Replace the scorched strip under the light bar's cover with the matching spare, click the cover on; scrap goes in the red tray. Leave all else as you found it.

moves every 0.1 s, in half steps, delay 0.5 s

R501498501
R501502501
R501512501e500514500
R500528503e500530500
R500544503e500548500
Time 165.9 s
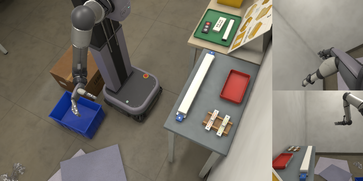C559 R418715362569509428427510432081t513490603i518589604m503590605r489590602e432643416

R501558501e496560496
R501566501e493566493
R501564501e494564494
R501560501e497560497
R501556501e500558500
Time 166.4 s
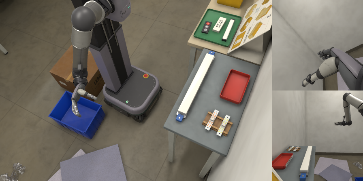C559 R418719362569509428427510432081t513490603i518589604m503590605r489590602e432647416

R501556501e500560500
R501558501e499562499
R501556501e500560500
R501558501e499560499
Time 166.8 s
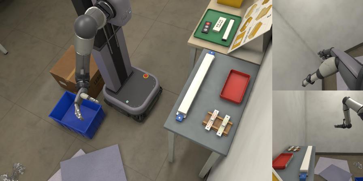C559 R418729362569509428427510432081t513490603i518589604m503590605r489590602e431657415

R501556501e500558500
R501554501e500558500
R501548501e503552503
R500536503e507542507
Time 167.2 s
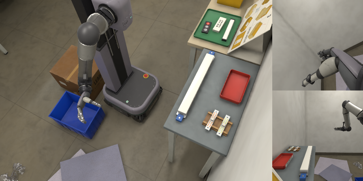C559 R418737362569509428427510432081t513490603i518589604m503590605r489590602e431666415

hold
hold
hold
hold
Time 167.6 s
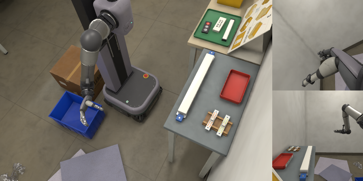C559 R418747362569509428427510432081t513490603i518589604m503590605r489590602e431675416

R501500501
B504498500
B516495500
B531490500
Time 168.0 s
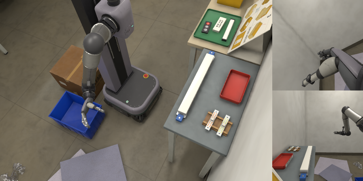C559 R418750362569509428427510432081t513490603i518589604m503590605r489590602e432678417

B543485500
B550482500
B553482499
B550483499
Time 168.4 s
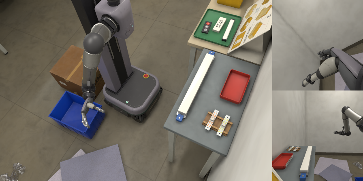C559 R419749361569508428427510432081t513490603i518589604m503590605r489590602e434678414

B542486500
B530490500
B515495500
hold
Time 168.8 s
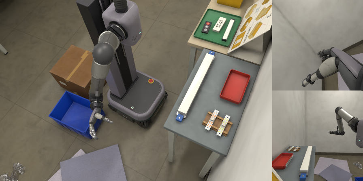C559 R434750340569509428427510432081t513490603i518589604m503590605r489590602e447678397

hold
hold
hold
hold
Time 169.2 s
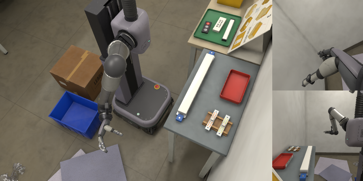C559 R442750331569509428427510432081t513490603i518589604m503590605r489590602e456678386

hold
hold
R515498507499494501500t500505501i500495501m500494500r500494500
R535500513499488504500t500512501i500488501m500488500r500488500
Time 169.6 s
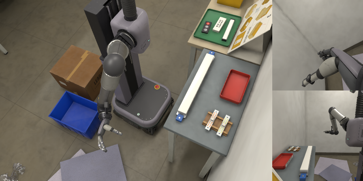C559 R441750332569509428427510432081t513490603i518589604m503590605r489590602e456678386

R563502522497476508500i500487501m500488500r500488500
R589502531497466511500t500505500i500496500m500494500r500496500
R608502537496458513500t500504500i500497500m500495500r500496500
R620504543496454513500t500505500i500498500m500498500r500497500
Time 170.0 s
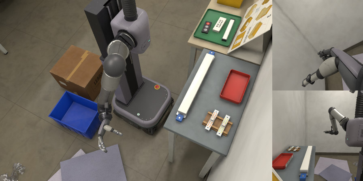C559 R441750332569509428428510432081t513491604i518588605m503589605r489589602e456678386

R622504545496454515500t500517500i500491500m500496500
R624504547496452515500t500504500i500499500m500499500e558502516
R624504550496452515500t500498500e562500521
R624504555494450514500t500493500
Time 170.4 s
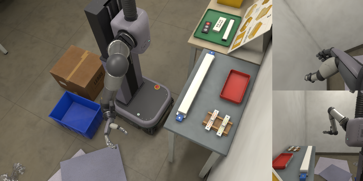C559 R454750336579512439439505421064t513501604i518577606m503577605r490578602e460678387

R622504560494450514500
R619504562496450515500
R616504568496452515500
R615504572496452515500e562492546
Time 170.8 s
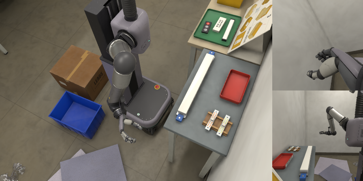C559 R473751344590518461460499408053t513509605i518573606m503575605r490575602e468678389

R613504579496452515500e563492550
R612502584496452515500e561492557
R608502588496452515500e557490562
R603502589496452515500e551490564
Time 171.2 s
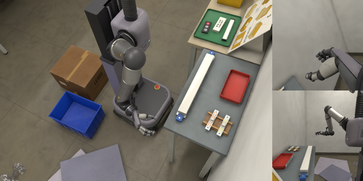C559 R495753355596525488489494401058t513505605i518575606m503575605r490575602e477677394

R598502592494450514500e546490567
R594502593494450514500e542490568
R588502596494450514500
R582502596496452515500
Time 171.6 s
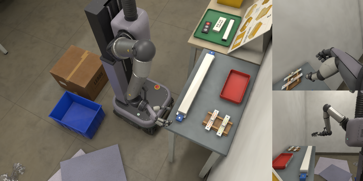C559 R510754367594533509512492401058t513505605i518575606m503575605r490575602e487676402

R575504600494452517500e518484561
R569504600494452517500e502478548
R564502603496452515500e487472532
R559502601496452515500e484474529
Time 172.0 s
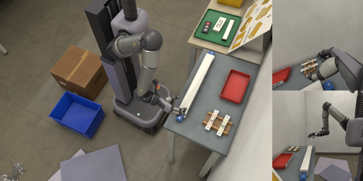C559 R527755384584541535542491410058t513505605i518575606m503575605r490575602e494674413

R555502603493452515500e480476522
R555506603490452515500e487482524
R552518597486456517500e493488515
R547530588480460517500e498496507
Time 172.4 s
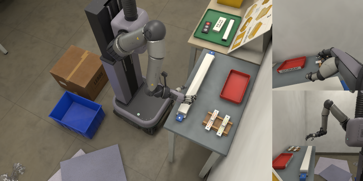C559 R536756398571548552562494422058t513505605i518575606m503575605r490575602e495671421

R537544570473468515500e507506504
R528552554469474514500e515512504
R518550536469482511500e518514504
R511542523474488508500e517512503
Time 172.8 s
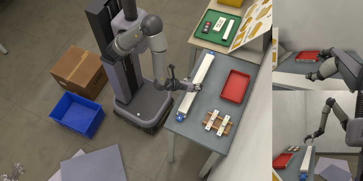C559 R545758416548558566582497443058t513505605i518575606m503575605r490575602e493668425

Re510508502
R503512506
hold
hold
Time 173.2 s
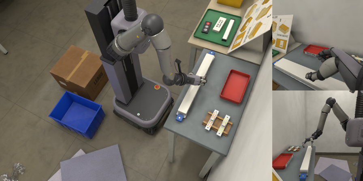C559 R549766424534571562589495455058t513505605i518575606m503575605r490575602e495669426

hold
hold
R499500501
R499506501e500504489
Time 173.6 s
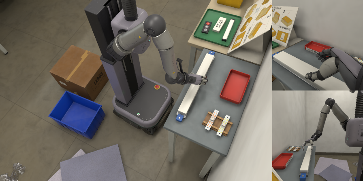C559 R550769425532574559590494457058t513505605i518575606m503575605r490575602e496670426

R499518501e500512472
R499532501e508522462
R499544499497502500500e517532466
R499546499e524536476
R499544501e526536483
R499540501t500504500i500496500m500495500r500495500e524534488
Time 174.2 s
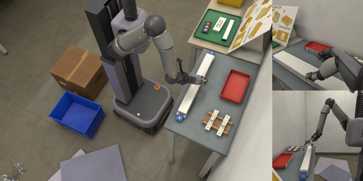C559 R550770425532574559590495457058t513505605i518575606m503575605r490575602e496671424

R499534501500500500500e521530490
R499526501m500495500r500495500
R499516501t500504500i500496500m500495500r500495500
Ri500496500m500495500r500495500
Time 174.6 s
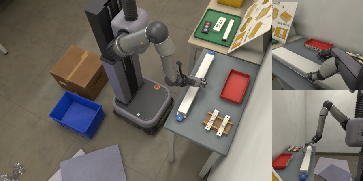C559 R550777424533575558590494457058t513505605i518575606m503575605r490575602e499676420

Rt500504500i500496500m500495500r500495500
Rt500504500i500495500m500499500r500495500
Rt500507499m500498499
Rt501522496i500488498m500494498
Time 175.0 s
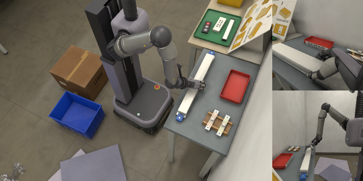C559 R549781424533575558590494457049t513509605i518570606m503569605r490569602e502680418

Rt503535489i499481496m500489497r500495499
Rt503538487i499478495m500488497r500494499
Rt503539486i499476494m500486497
Rr501493499
R500492500
R501482501
R500472500
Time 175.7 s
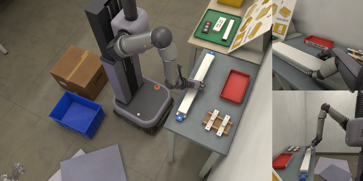C559 R549782424533575558590494457041t513513605i517567605m503566605r489565602e502680418

R497462497
R494462497
R496460496
R497464497
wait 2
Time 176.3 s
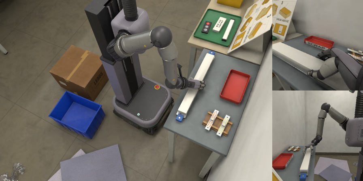C559 R549778424533575558590494457041t513513605i517566605m503565605r490564602e501677419

hold
hold
hold
hold
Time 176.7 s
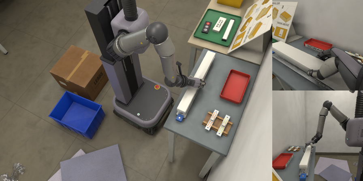C559 R549774424533575558590494457041t514513605i517566605m503565605r490564602e497673420

hold
R500496503t501539485
hold
hold
R500498503
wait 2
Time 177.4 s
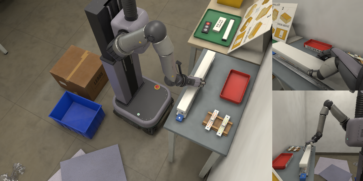C559 R549773424533575558590494457041t513513605i517566605m503565605r490564602e497673420

R514498495
R530498488499498499500
R556498474
R575500463e517526489
R578516463e527540485
R567536468
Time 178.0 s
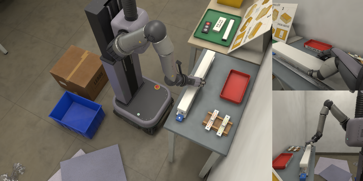C559 R549772424533575558590494457041t513513604i517566605m503565605r490564602e496672420

R544552479
R523560489t500530491i501482496m501490497r500495499
R507552496t500511498i500494499m500496499r500498500
R501538501t500499500i500501500m500501500r500501500
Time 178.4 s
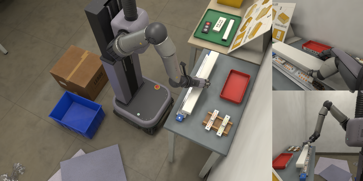C559 R558773419533574558590494458041t513513604i517566605m503565605r490564602e499676418

R500522503t501499500i499503500m500503500r500502500
Rt500498500i500504500m500504500r500504500
Rt500497500i500504500m500504500r500505500
Rt500490499i500509500m500508500r500510500
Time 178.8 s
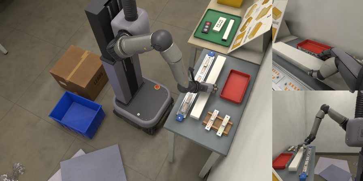C559 R565781416532575558590494458041t513512604i517566605m503565605r489564602e504685415

Rt500493500i500505500m500506500r500511500
Rt500497500i501502500r500510499
R500498500r500507499
R499486501t500502500r500501499
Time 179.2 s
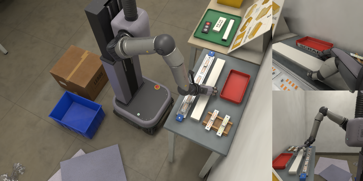C559 R565784416533575558590493458049t513509604i517570605m503569605r490567602e505687414

R499470501r500497500
R493454504507502499500
R487446507516506499500r500497501
R480452508525508498500
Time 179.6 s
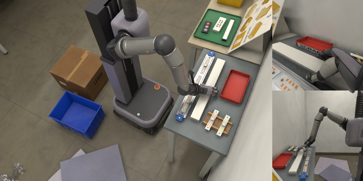C559 R565785416533575558590493458060t513503604i518575605m503575605r490579602e505687414

R479464510528508498500r500499500
R482476507525508498500
R487486507520506497500
R491492506
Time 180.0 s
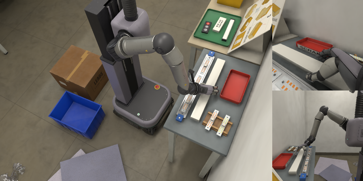C559 R564780416533574559590494457059t513504604i518575605m503575605r490576602e502683414

R496496504
hold
hold
hold
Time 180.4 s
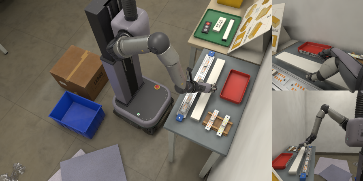C559 R561774417537564567588499452059t513504604i518575605m503575605r490575602e498680410

Rt500499500i499502500m501495499r500499500
Rt500494500i498507500m501481492r500486497
Rt500489500i496512499m501465474r501465482
Rt500488499i496512498m501468462r501463465
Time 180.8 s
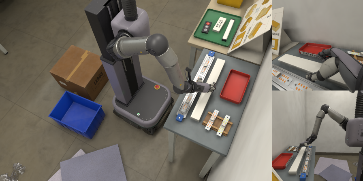C559 R561774418538562569587500451059t513504604i518575605m503575605r490575602e498681409

Rt500491499m501482467r501474461
hold
Rm501499493
Rr501499494
Rr501500496
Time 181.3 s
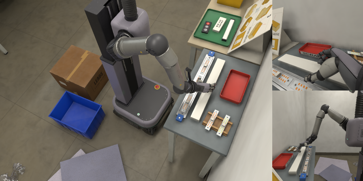C559 R561774418538562569587500451058t512493604i514587604m504539574r491538577e498681409

hold
R497498503t500508501i499492501r500501499
R490498507499500501500t500516501i499483501
R481498510497500503500t500515501i500483501
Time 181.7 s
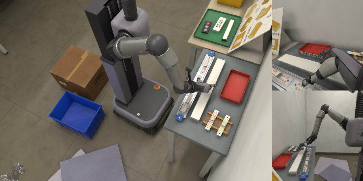C559 R561774418538562569587500451061t512490603i513589604m505537563r491533558e498681409

R473498512496500501500t500512500i500486500
R467498515494500503500t500513500i500487500
R466498517494500503500t500513500i500487500
R466500517494500503500t500512500i500489500
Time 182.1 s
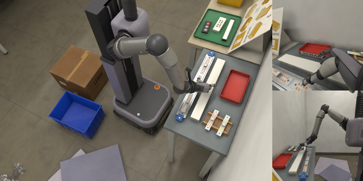C559 R560774418538562569587500451049t513497604i512581605m505536562r492534556e497680410

R467502518t500509500i500496500e500488517
R469506517496500501500t500502500i500497500
R472514514496500501500t500503500
R476520512496500501500t500503499i501495499
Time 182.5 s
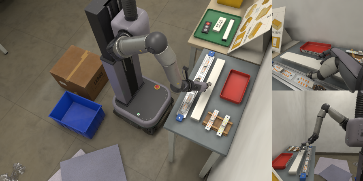C559 R556774420537564567587500451024t513513605i512563605m505536562r492534556e497678411

R483526508497500503500t501514496i502486496m500500498r500500498
R490528507t500504499i500497499m500501500r500500499
R496520504t501510497i501492498m500500498r500500498
Rt500494502i499508503m500500501r500500501
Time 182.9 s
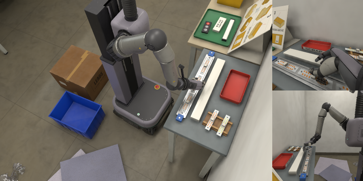C559 R551775422537566566587500451014t513520605i512557605m505536562r492534556e497677413

R499504501
Rt499493502
hold
hold
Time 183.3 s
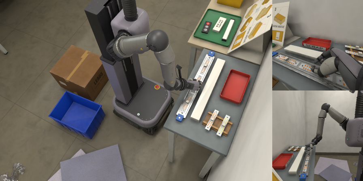C559 R549779423536567565587500451000t513530602i514548603m506537561r492534554e499679413

hold
R501502501
R501510501
R500516500t500504500i500494500
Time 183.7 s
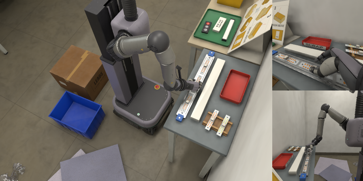C559 R549779423536567565587500451011t513523604i513556606m506537562r492534555e499680413

R500520500t500505500
R499520501i500493499
R499514501t500504500i501493499
Rt500499500i500498500
Rt500503499i501496499m500500499r500500499
Rm500500498r500500498
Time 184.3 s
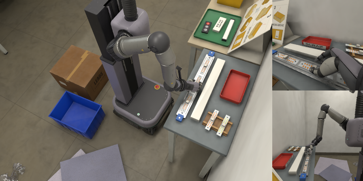C559 R549781423536567565587500451007t513525604i513552606m506537562r492534555e500682412

hold
Rm500500498r500500498
R500498503
R500490503
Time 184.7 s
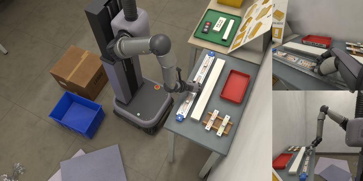C559 R549783423536567565587500451005t513526605i513550606m506537562r492534555e501683411

R501478501
R501458501
R508444500500498500500
R537444495
R571454490500496500500e494482514
R603472483500494500500e511506509
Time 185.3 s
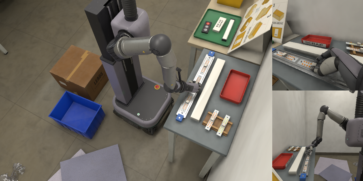C559 R549783423536567565587500451004t513526604i514550606m506537559r492534553e500682412

R622484482500494500500
R630494479500494500500
R632496478499494499500
R632498478499494499500
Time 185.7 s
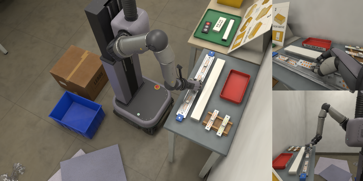C559 R551775422536567565587500452004t513526604i514550606m506537559r492534553e497677414

R632498478499494499500
R626504480499494499500
R613512482
R582524487
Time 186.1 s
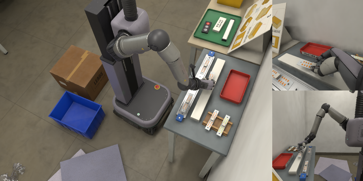C559 R573773419533567567590501456004t513526604i514550606m506537559r492534553e501682413

R550530494
R521526499500500500500
hold
R501506501
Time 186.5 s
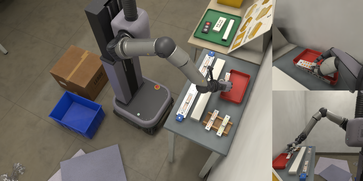C559 R593774415530567568591500459004t513526604i514550606m506537559r492534553e508694413

hold
hold
hold
R499508501
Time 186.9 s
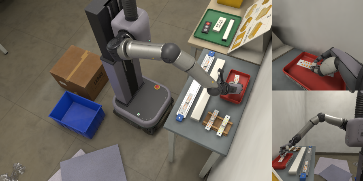C559 R599778414530567568591501459004t513526604i514550606m506537559r492534553e511702414

R499518501t501503499i500497499m500500499
R499528501
R499532501t501502499i500498499
R499528501t500501500i500499500
R499522501t499499500i500501500m500500501
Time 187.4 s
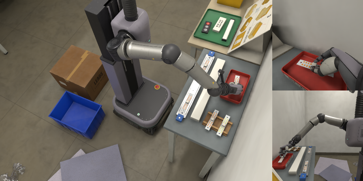C559 R599778414530567568591500459004t513526604i514550606m506537559r492534553e511703414

R499514501t499498500i500502500
Rt500497500i500504500
Rt500496500i500505500
Rt500496500i499507500m500500501r500500501
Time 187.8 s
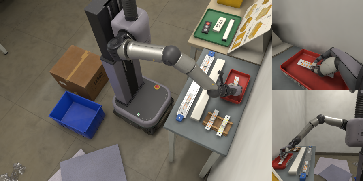C559 R599783414530567568591501459005t513526604i513550606m506537559r492534553e512706413

Rm500500502r500500502
hold
R499494501i500501500r500500502
R499480501m500500501
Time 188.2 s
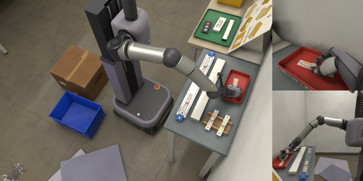C559 R599785414530567568591500459009t512524604i513553606m506537560r492534553e512708413

R497458500t500501500i500498499
R490434493t501503500i501495499m500500499r500500499
R479420479499502499500t500501500i500499500m499500500r500500501
R455434448499504499500t500502500i500498500r500500499
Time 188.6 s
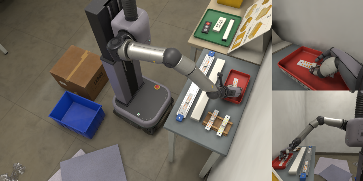C559 R599785414530567568591500459015t512521604i512558606m506537561r492534554e512708413

R433460420500508500500t500499500i499502500m500500501r500500501
R416482400500510500500i500501500
R408494391501510499500
R405496388501510499500
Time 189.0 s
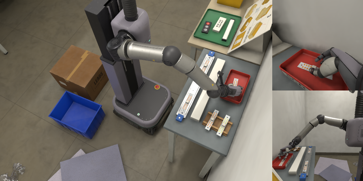C559 R598777413530567568591500459011t513522604i513555605m505537561r492534555e511701413

R404498387500510500500
R404498387500512500500t500501500
R405500388500512500500
R411508394500510500500
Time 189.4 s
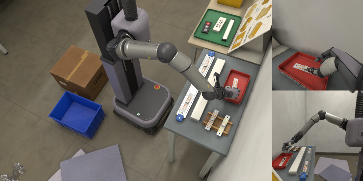C559 R588772401533567566589500455013t512522604i513557605m505537562r492534556e504694407

R419518406500508500500
R442530431499506501500
R464538460
R483530483
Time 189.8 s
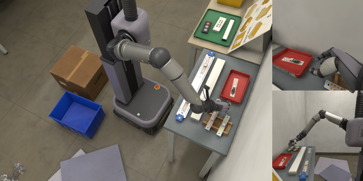C559 R574772383538567564586499450013t512522604i513557605m506537562r492534556e497692398

R493518496500502500500
hold
hold
hold
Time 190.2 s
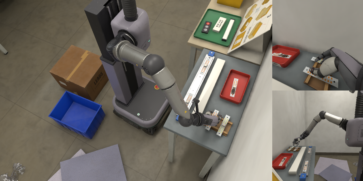C559 R562775368541567562584500446012t513522604i513557605m506537562r492534556e492695392

R500506503
R501514501501500501500t500503500i500497500
R501520501t500504500i500496500e500516494
R500520503e499516493
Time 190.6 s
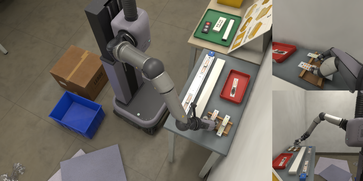C559 R561778367541567562584500445012t513522604i513557605m506537562r492534556e492697391

R500514503t500503500i500496500e499512493
Rt500503500i500496500
R500502503t500503500i500496500
Rt500500501i500498500
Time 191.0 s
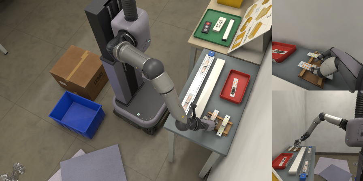C559 R561780367541567562584500445010t513524604i513556605m506537562r492534556e492698391

Rt500502499i500497499m500500499r500500499
Rm500500498r500500498
R500496503t500505499i501496499r500500497
R500484503m500500498
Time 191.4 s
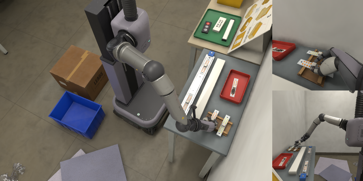C559 R561782367541567563584501445005t513527605i513551606m506537562r492534556e492700390

R500468506m500500498
R495448521t500504499
R491438542
R483450575499498501500
R477468606
R473486627500496500500
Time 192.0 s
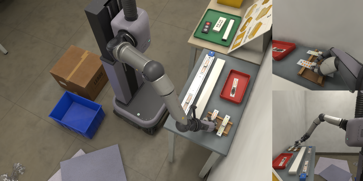C559 R561781367541567563584501445004t513527605i513551605m506537560r492534553e492698390

R471494637
R468496640500496500500
R470498641
R470498641500496500500
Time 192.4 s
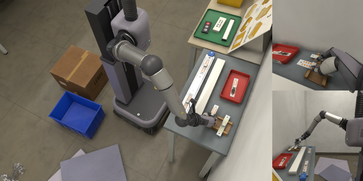C559 R559773374541567562584501445004t512528605i513551606m506537559r492534553e490688395

R470502638
R470512627500496500500
R473526610
R482536576
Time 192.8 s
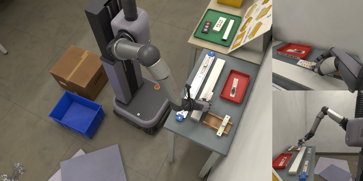C559 R555772395540567563584500446004t512528605i513551606m506537559r492534553e488679400

R490542544
R496532518
Rt502504499i500496499r500500499
hold
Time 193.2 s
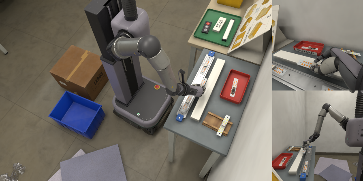C559 R550773416539567563585500448004t512528605i513551605m506537559r492534553e492676407

hold
R500500503
hold
hold
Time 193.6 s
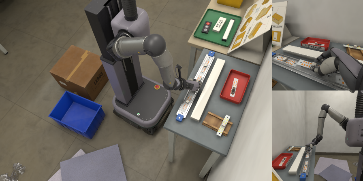C559 R549779423539567564585500448004t513528605i513551606m506537559r492534553e496680407

R499502501497496497500
R499504501496494496500
R499508501496492493500t499504499
R500508500496492493500
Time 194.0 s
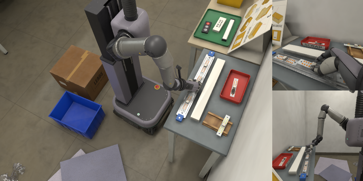C559 R549780423539567564585500448004t514528605i513551606m506537559r492534552e496680407

R500510500
R500512500
R499512501
R499512501
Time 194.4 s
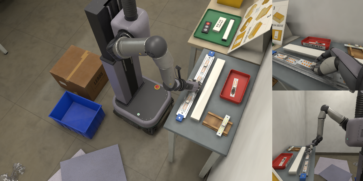C559 R548781423538567564587497451004t513528605i513551606m506537559r492534552e497681407

hold
hold
hold
hold
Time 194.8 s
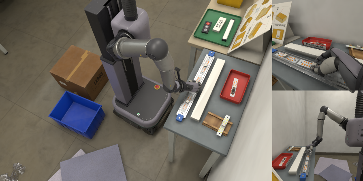C559 R548782423538567564588495453004t513528605i513551606m506537559r492534552e498684406

Rt500502500i500498500
Rt499500500i500499500
Rt500498500i500501500
Rt500497500i500503500
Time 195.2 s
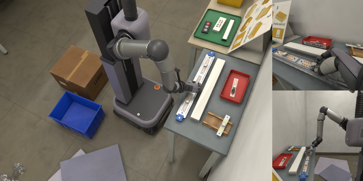C559 R548783423538567564588495453004t513528605i513551606m506537559r492534552e498685405

Rt500495500i500504500
Rt500492500i500507499m500500501r500500501
R500500503t499491500m500500502r500500502
Rt499490500r500500503
Rt498490500m500500502
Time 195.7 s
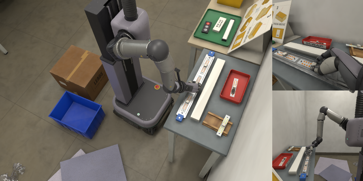C559 R548783423538567564588495452005t513527605i513552606m506537559r492534552e498685405

Rt498490501
R497496503t497490501i500499500r500500501
R497488503m500500501
R501472501501500501500t497490501
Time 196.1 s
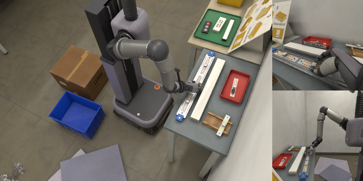C559 R549783423538567564588495452011t514524604i513559605m506537560r492534554e498684405

R509452497506500500500t499499501e477464511
R517446495510500502500t501505500e472462505
R524452490513498502500e473474498
R524466490513498502500t501505500
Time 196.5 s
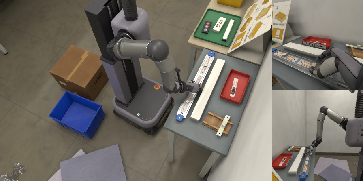C559 R548783423538567564588495453018t513517604i513559605m506537562r492534555e498684406

hold
hold
hold
hold
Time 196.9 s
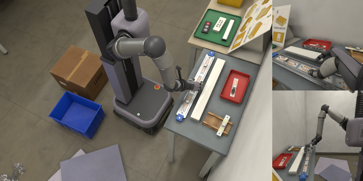C559 R551775422537564567588499453017t513518604i513558605m506537562r492534555e494679406

hold
hold
Rt500497501i500505502m499500504r500500501
Rt500487502i500514502m499502517r500499511
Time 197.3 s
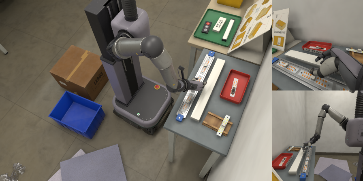C559 R552773421537562569588500453015t513520605i513558605m506537562r492534555e492678406

Rt500477500i501523500m498519535r499506532
Rt500474498i502523498m498546538r497537545
Rt500480497i505517498m499545526r497552536
Ri504509498m500535508r499545515
Rm500517500r500522501
Rm500508499r501512498
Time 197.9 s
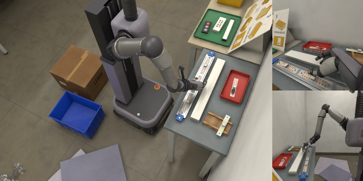C559 R553773421537562569588500453034t513509606i513572607m505539580r492532568e492678405

hold
hold
R514496497496500501500t500509501i500496501m500496500r500497499
R530496491489498503500t500515501i500488501m500488500r500489500
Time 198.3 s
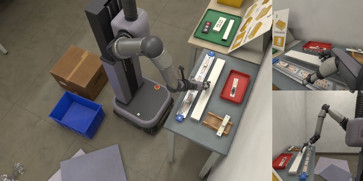C559 R553773421537562569588500453081t513490603i517588605m503586606r489582603e492678405

R554494484479494504500t500508501m500488500r500489500
R568498478472492505500t500506500i500493499m500490500r500495500
R562508481475494502500t500503500i500500499r500496500
R545520486480496503500t500503500i500502500m500499500r500496500
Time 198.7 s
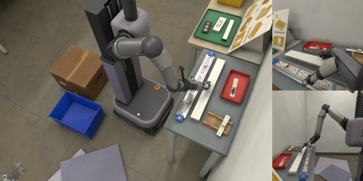C559 R553773421537562569588500453081t513491604i518587605m503589605r490589602e493678406

R526520492t500505500i500499500m500499500
Rt500502500i500499500
Rt500503500i500498500m500499500
Rt500499500i500499500
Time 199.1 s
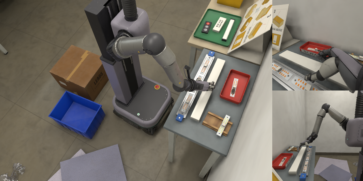C559 R562773417533571562590497456062t513502604i517576605m503576605r490579602e496678410

hold
hold
R499512501499498499500
R497524503
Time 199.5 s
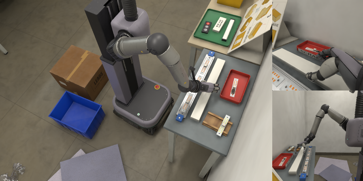C559 R565776416532574559590495457058t513505604i517575606m503575605r490575602e498681411

R499532501
R499534501t500504500i500497500m500496500r500496500
R499534501t500505500i500496500m500495500
R499530501t500505500i500496500m500495500r500496500
R499522501t500505500i500496500m500495500r500495500
Rt500504500i500496500m500495500r500495500
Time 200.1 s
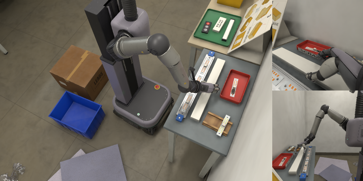C559 R565778416532574559591494458058t513504604i517575605m503575605r490575602e500683410

Rt500504500i500495500m500495500r500495500
Rt500499500i500495500m500498500r499495500
Rt500502500i500499500m500499500r499494500
Rt500507500i500498500r499495500
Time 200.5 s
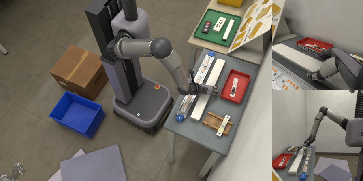C559 R565784416532574559591494458048t513510604i517571605m503569605r490570602e502687409

R497498503t500510499i500497499m500498499r499496500
R497482503
R496462504t500509499i500495499m500496499r500496500
R486440511r500499499
R466430522t500509499i500495500e464432526
R436444537
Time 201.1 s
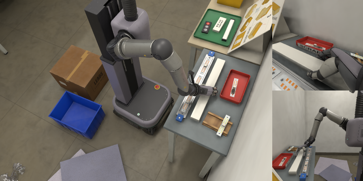C559 R565784416532574559591494458044t513512605i517568605m503567605r490566603e502687409

R416468548500502500500
R422498546
R443518533
R467520518
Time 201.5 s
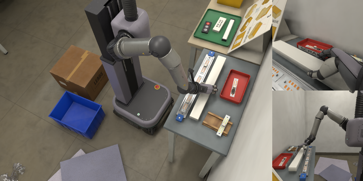C559 R563777417532574559591494458043t513511605i517568605m503566605r489566602e498681411

R486514508
hold
hold
hold
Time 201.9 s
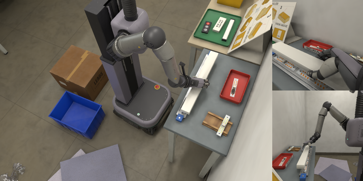C559 R551775424533574558590494457043t513511605i517567605m503567605r489566602e496675414

hold
R501506501499498501500
R501512501499498504500
R501516501
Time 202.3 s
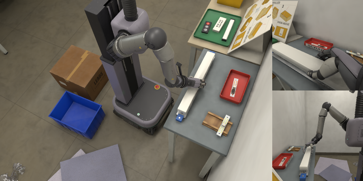C559 R549777424533574559590494457043t513511605i517568605m503567605r489566602e496676414

R500518503
R499518501
R499516501
hold
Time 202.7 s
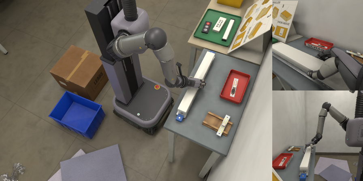C559 R549778424532575559590495458043t513511605i517568605m503567605r489566602e497677414

hold
R500502503
hold
hold
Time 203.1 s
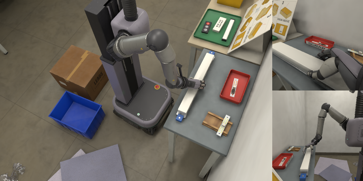C559 R549781424531575559591496458043t513511605i517568605m503567605r489566602e498679413

Rt500513498i500493499m500496499r501499500
Rt501525494i500486498m500492498r501498500
Rt503538487i500479495m500488497r501496500
Rt503539486i499478495m500487497r500495500
R500506500t503539486i499476495m501486497
R500512500r500495499
R500520500r500494499
R501524501i500477494
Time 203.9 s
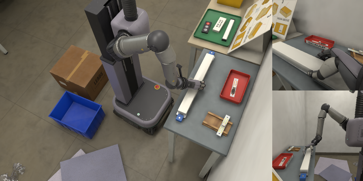C559 R549781425531575558591495458041t513513604i518567605m503566605r490566602e499679413

R500530503
R500534503
hold
hold
R501522504
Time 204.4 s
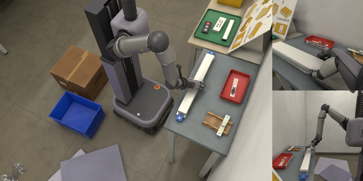C559 R549782424532575559591494458041t515513605i518567605m504566605r490565602e499681412

R501514504
R501508504
R501502504e503496511
R501502504
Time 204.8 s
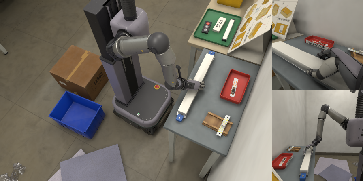C559 R549782424532574559591493459041t517513604i519567605m505566605r491565602e500682412

hold
hold
Rt502539486
hold
hold
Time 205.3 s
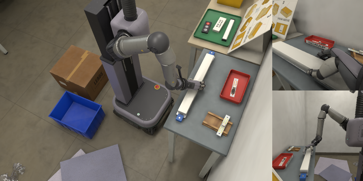C559 R549782424531575559591494459041t515513604i518567605m504566605r490565602e500680413

Rt501521496i499488499m500493499r500497500
R500502503t500500499i500499500m500499500r500499500
Rt500499500i500501500m500501500r500502500
R500500503t500498500i500503500m500503500r500503500
R500498503t500497500i500504500m500504500r500504500
R500492503t499491500i500508500m500508500r500508500
R501482501t499485500i500515500m500515500r500515500
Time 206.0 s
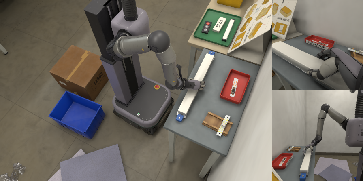C559 R549782424531575559591495458042t515512605i518567605m504566605r490565602e500680413

R500468500t499481499i500517499m499519500r500518500
R497442500501502499500
R492418494504504499500t499493499i499505499r500508499
R473404478513510496500r500504499
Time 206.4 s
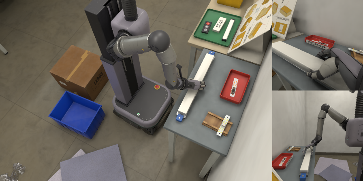C559 R549781424531575558591496458056t514505605i518574605m504573605r490572602e500680413

R457398461520518492500e401436479
R443404447527524490500r500501500e390446467
R437414441528526489500e387456467
R446432450527524490500
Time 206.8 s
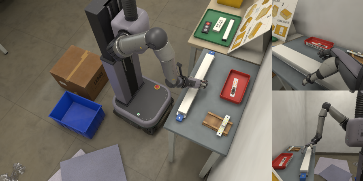C559 R549774424532575559590496457081t513490603i518589604m503589605r490588602e495674415

R458450463521518493500
R475470480
hold
R496494499
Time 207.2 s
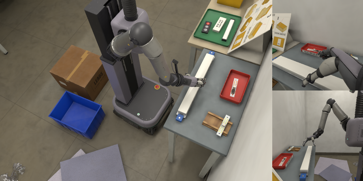C559 R541757415543564563584498445081t513489603i517589604m503590605r490590602e478664411

hold
hold
hold
hold
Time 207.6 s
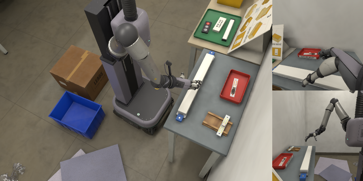C559 R537752412549558565580500440081t513489603i517589604m503590605r490590602e469662408

hold
hold
hold
hold
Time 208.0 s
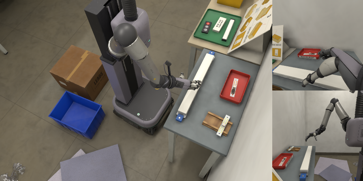C559 R536752412549558565580500440081t513489603i517589604m503590605r490590602e468661408

hold
hold
hold
hold
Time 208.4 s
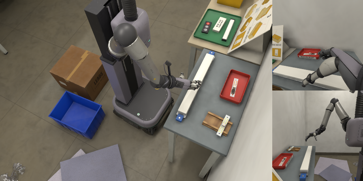C559 R536752412549558565580500440081t513489603i517589604m503590605r490590602e468661408

done
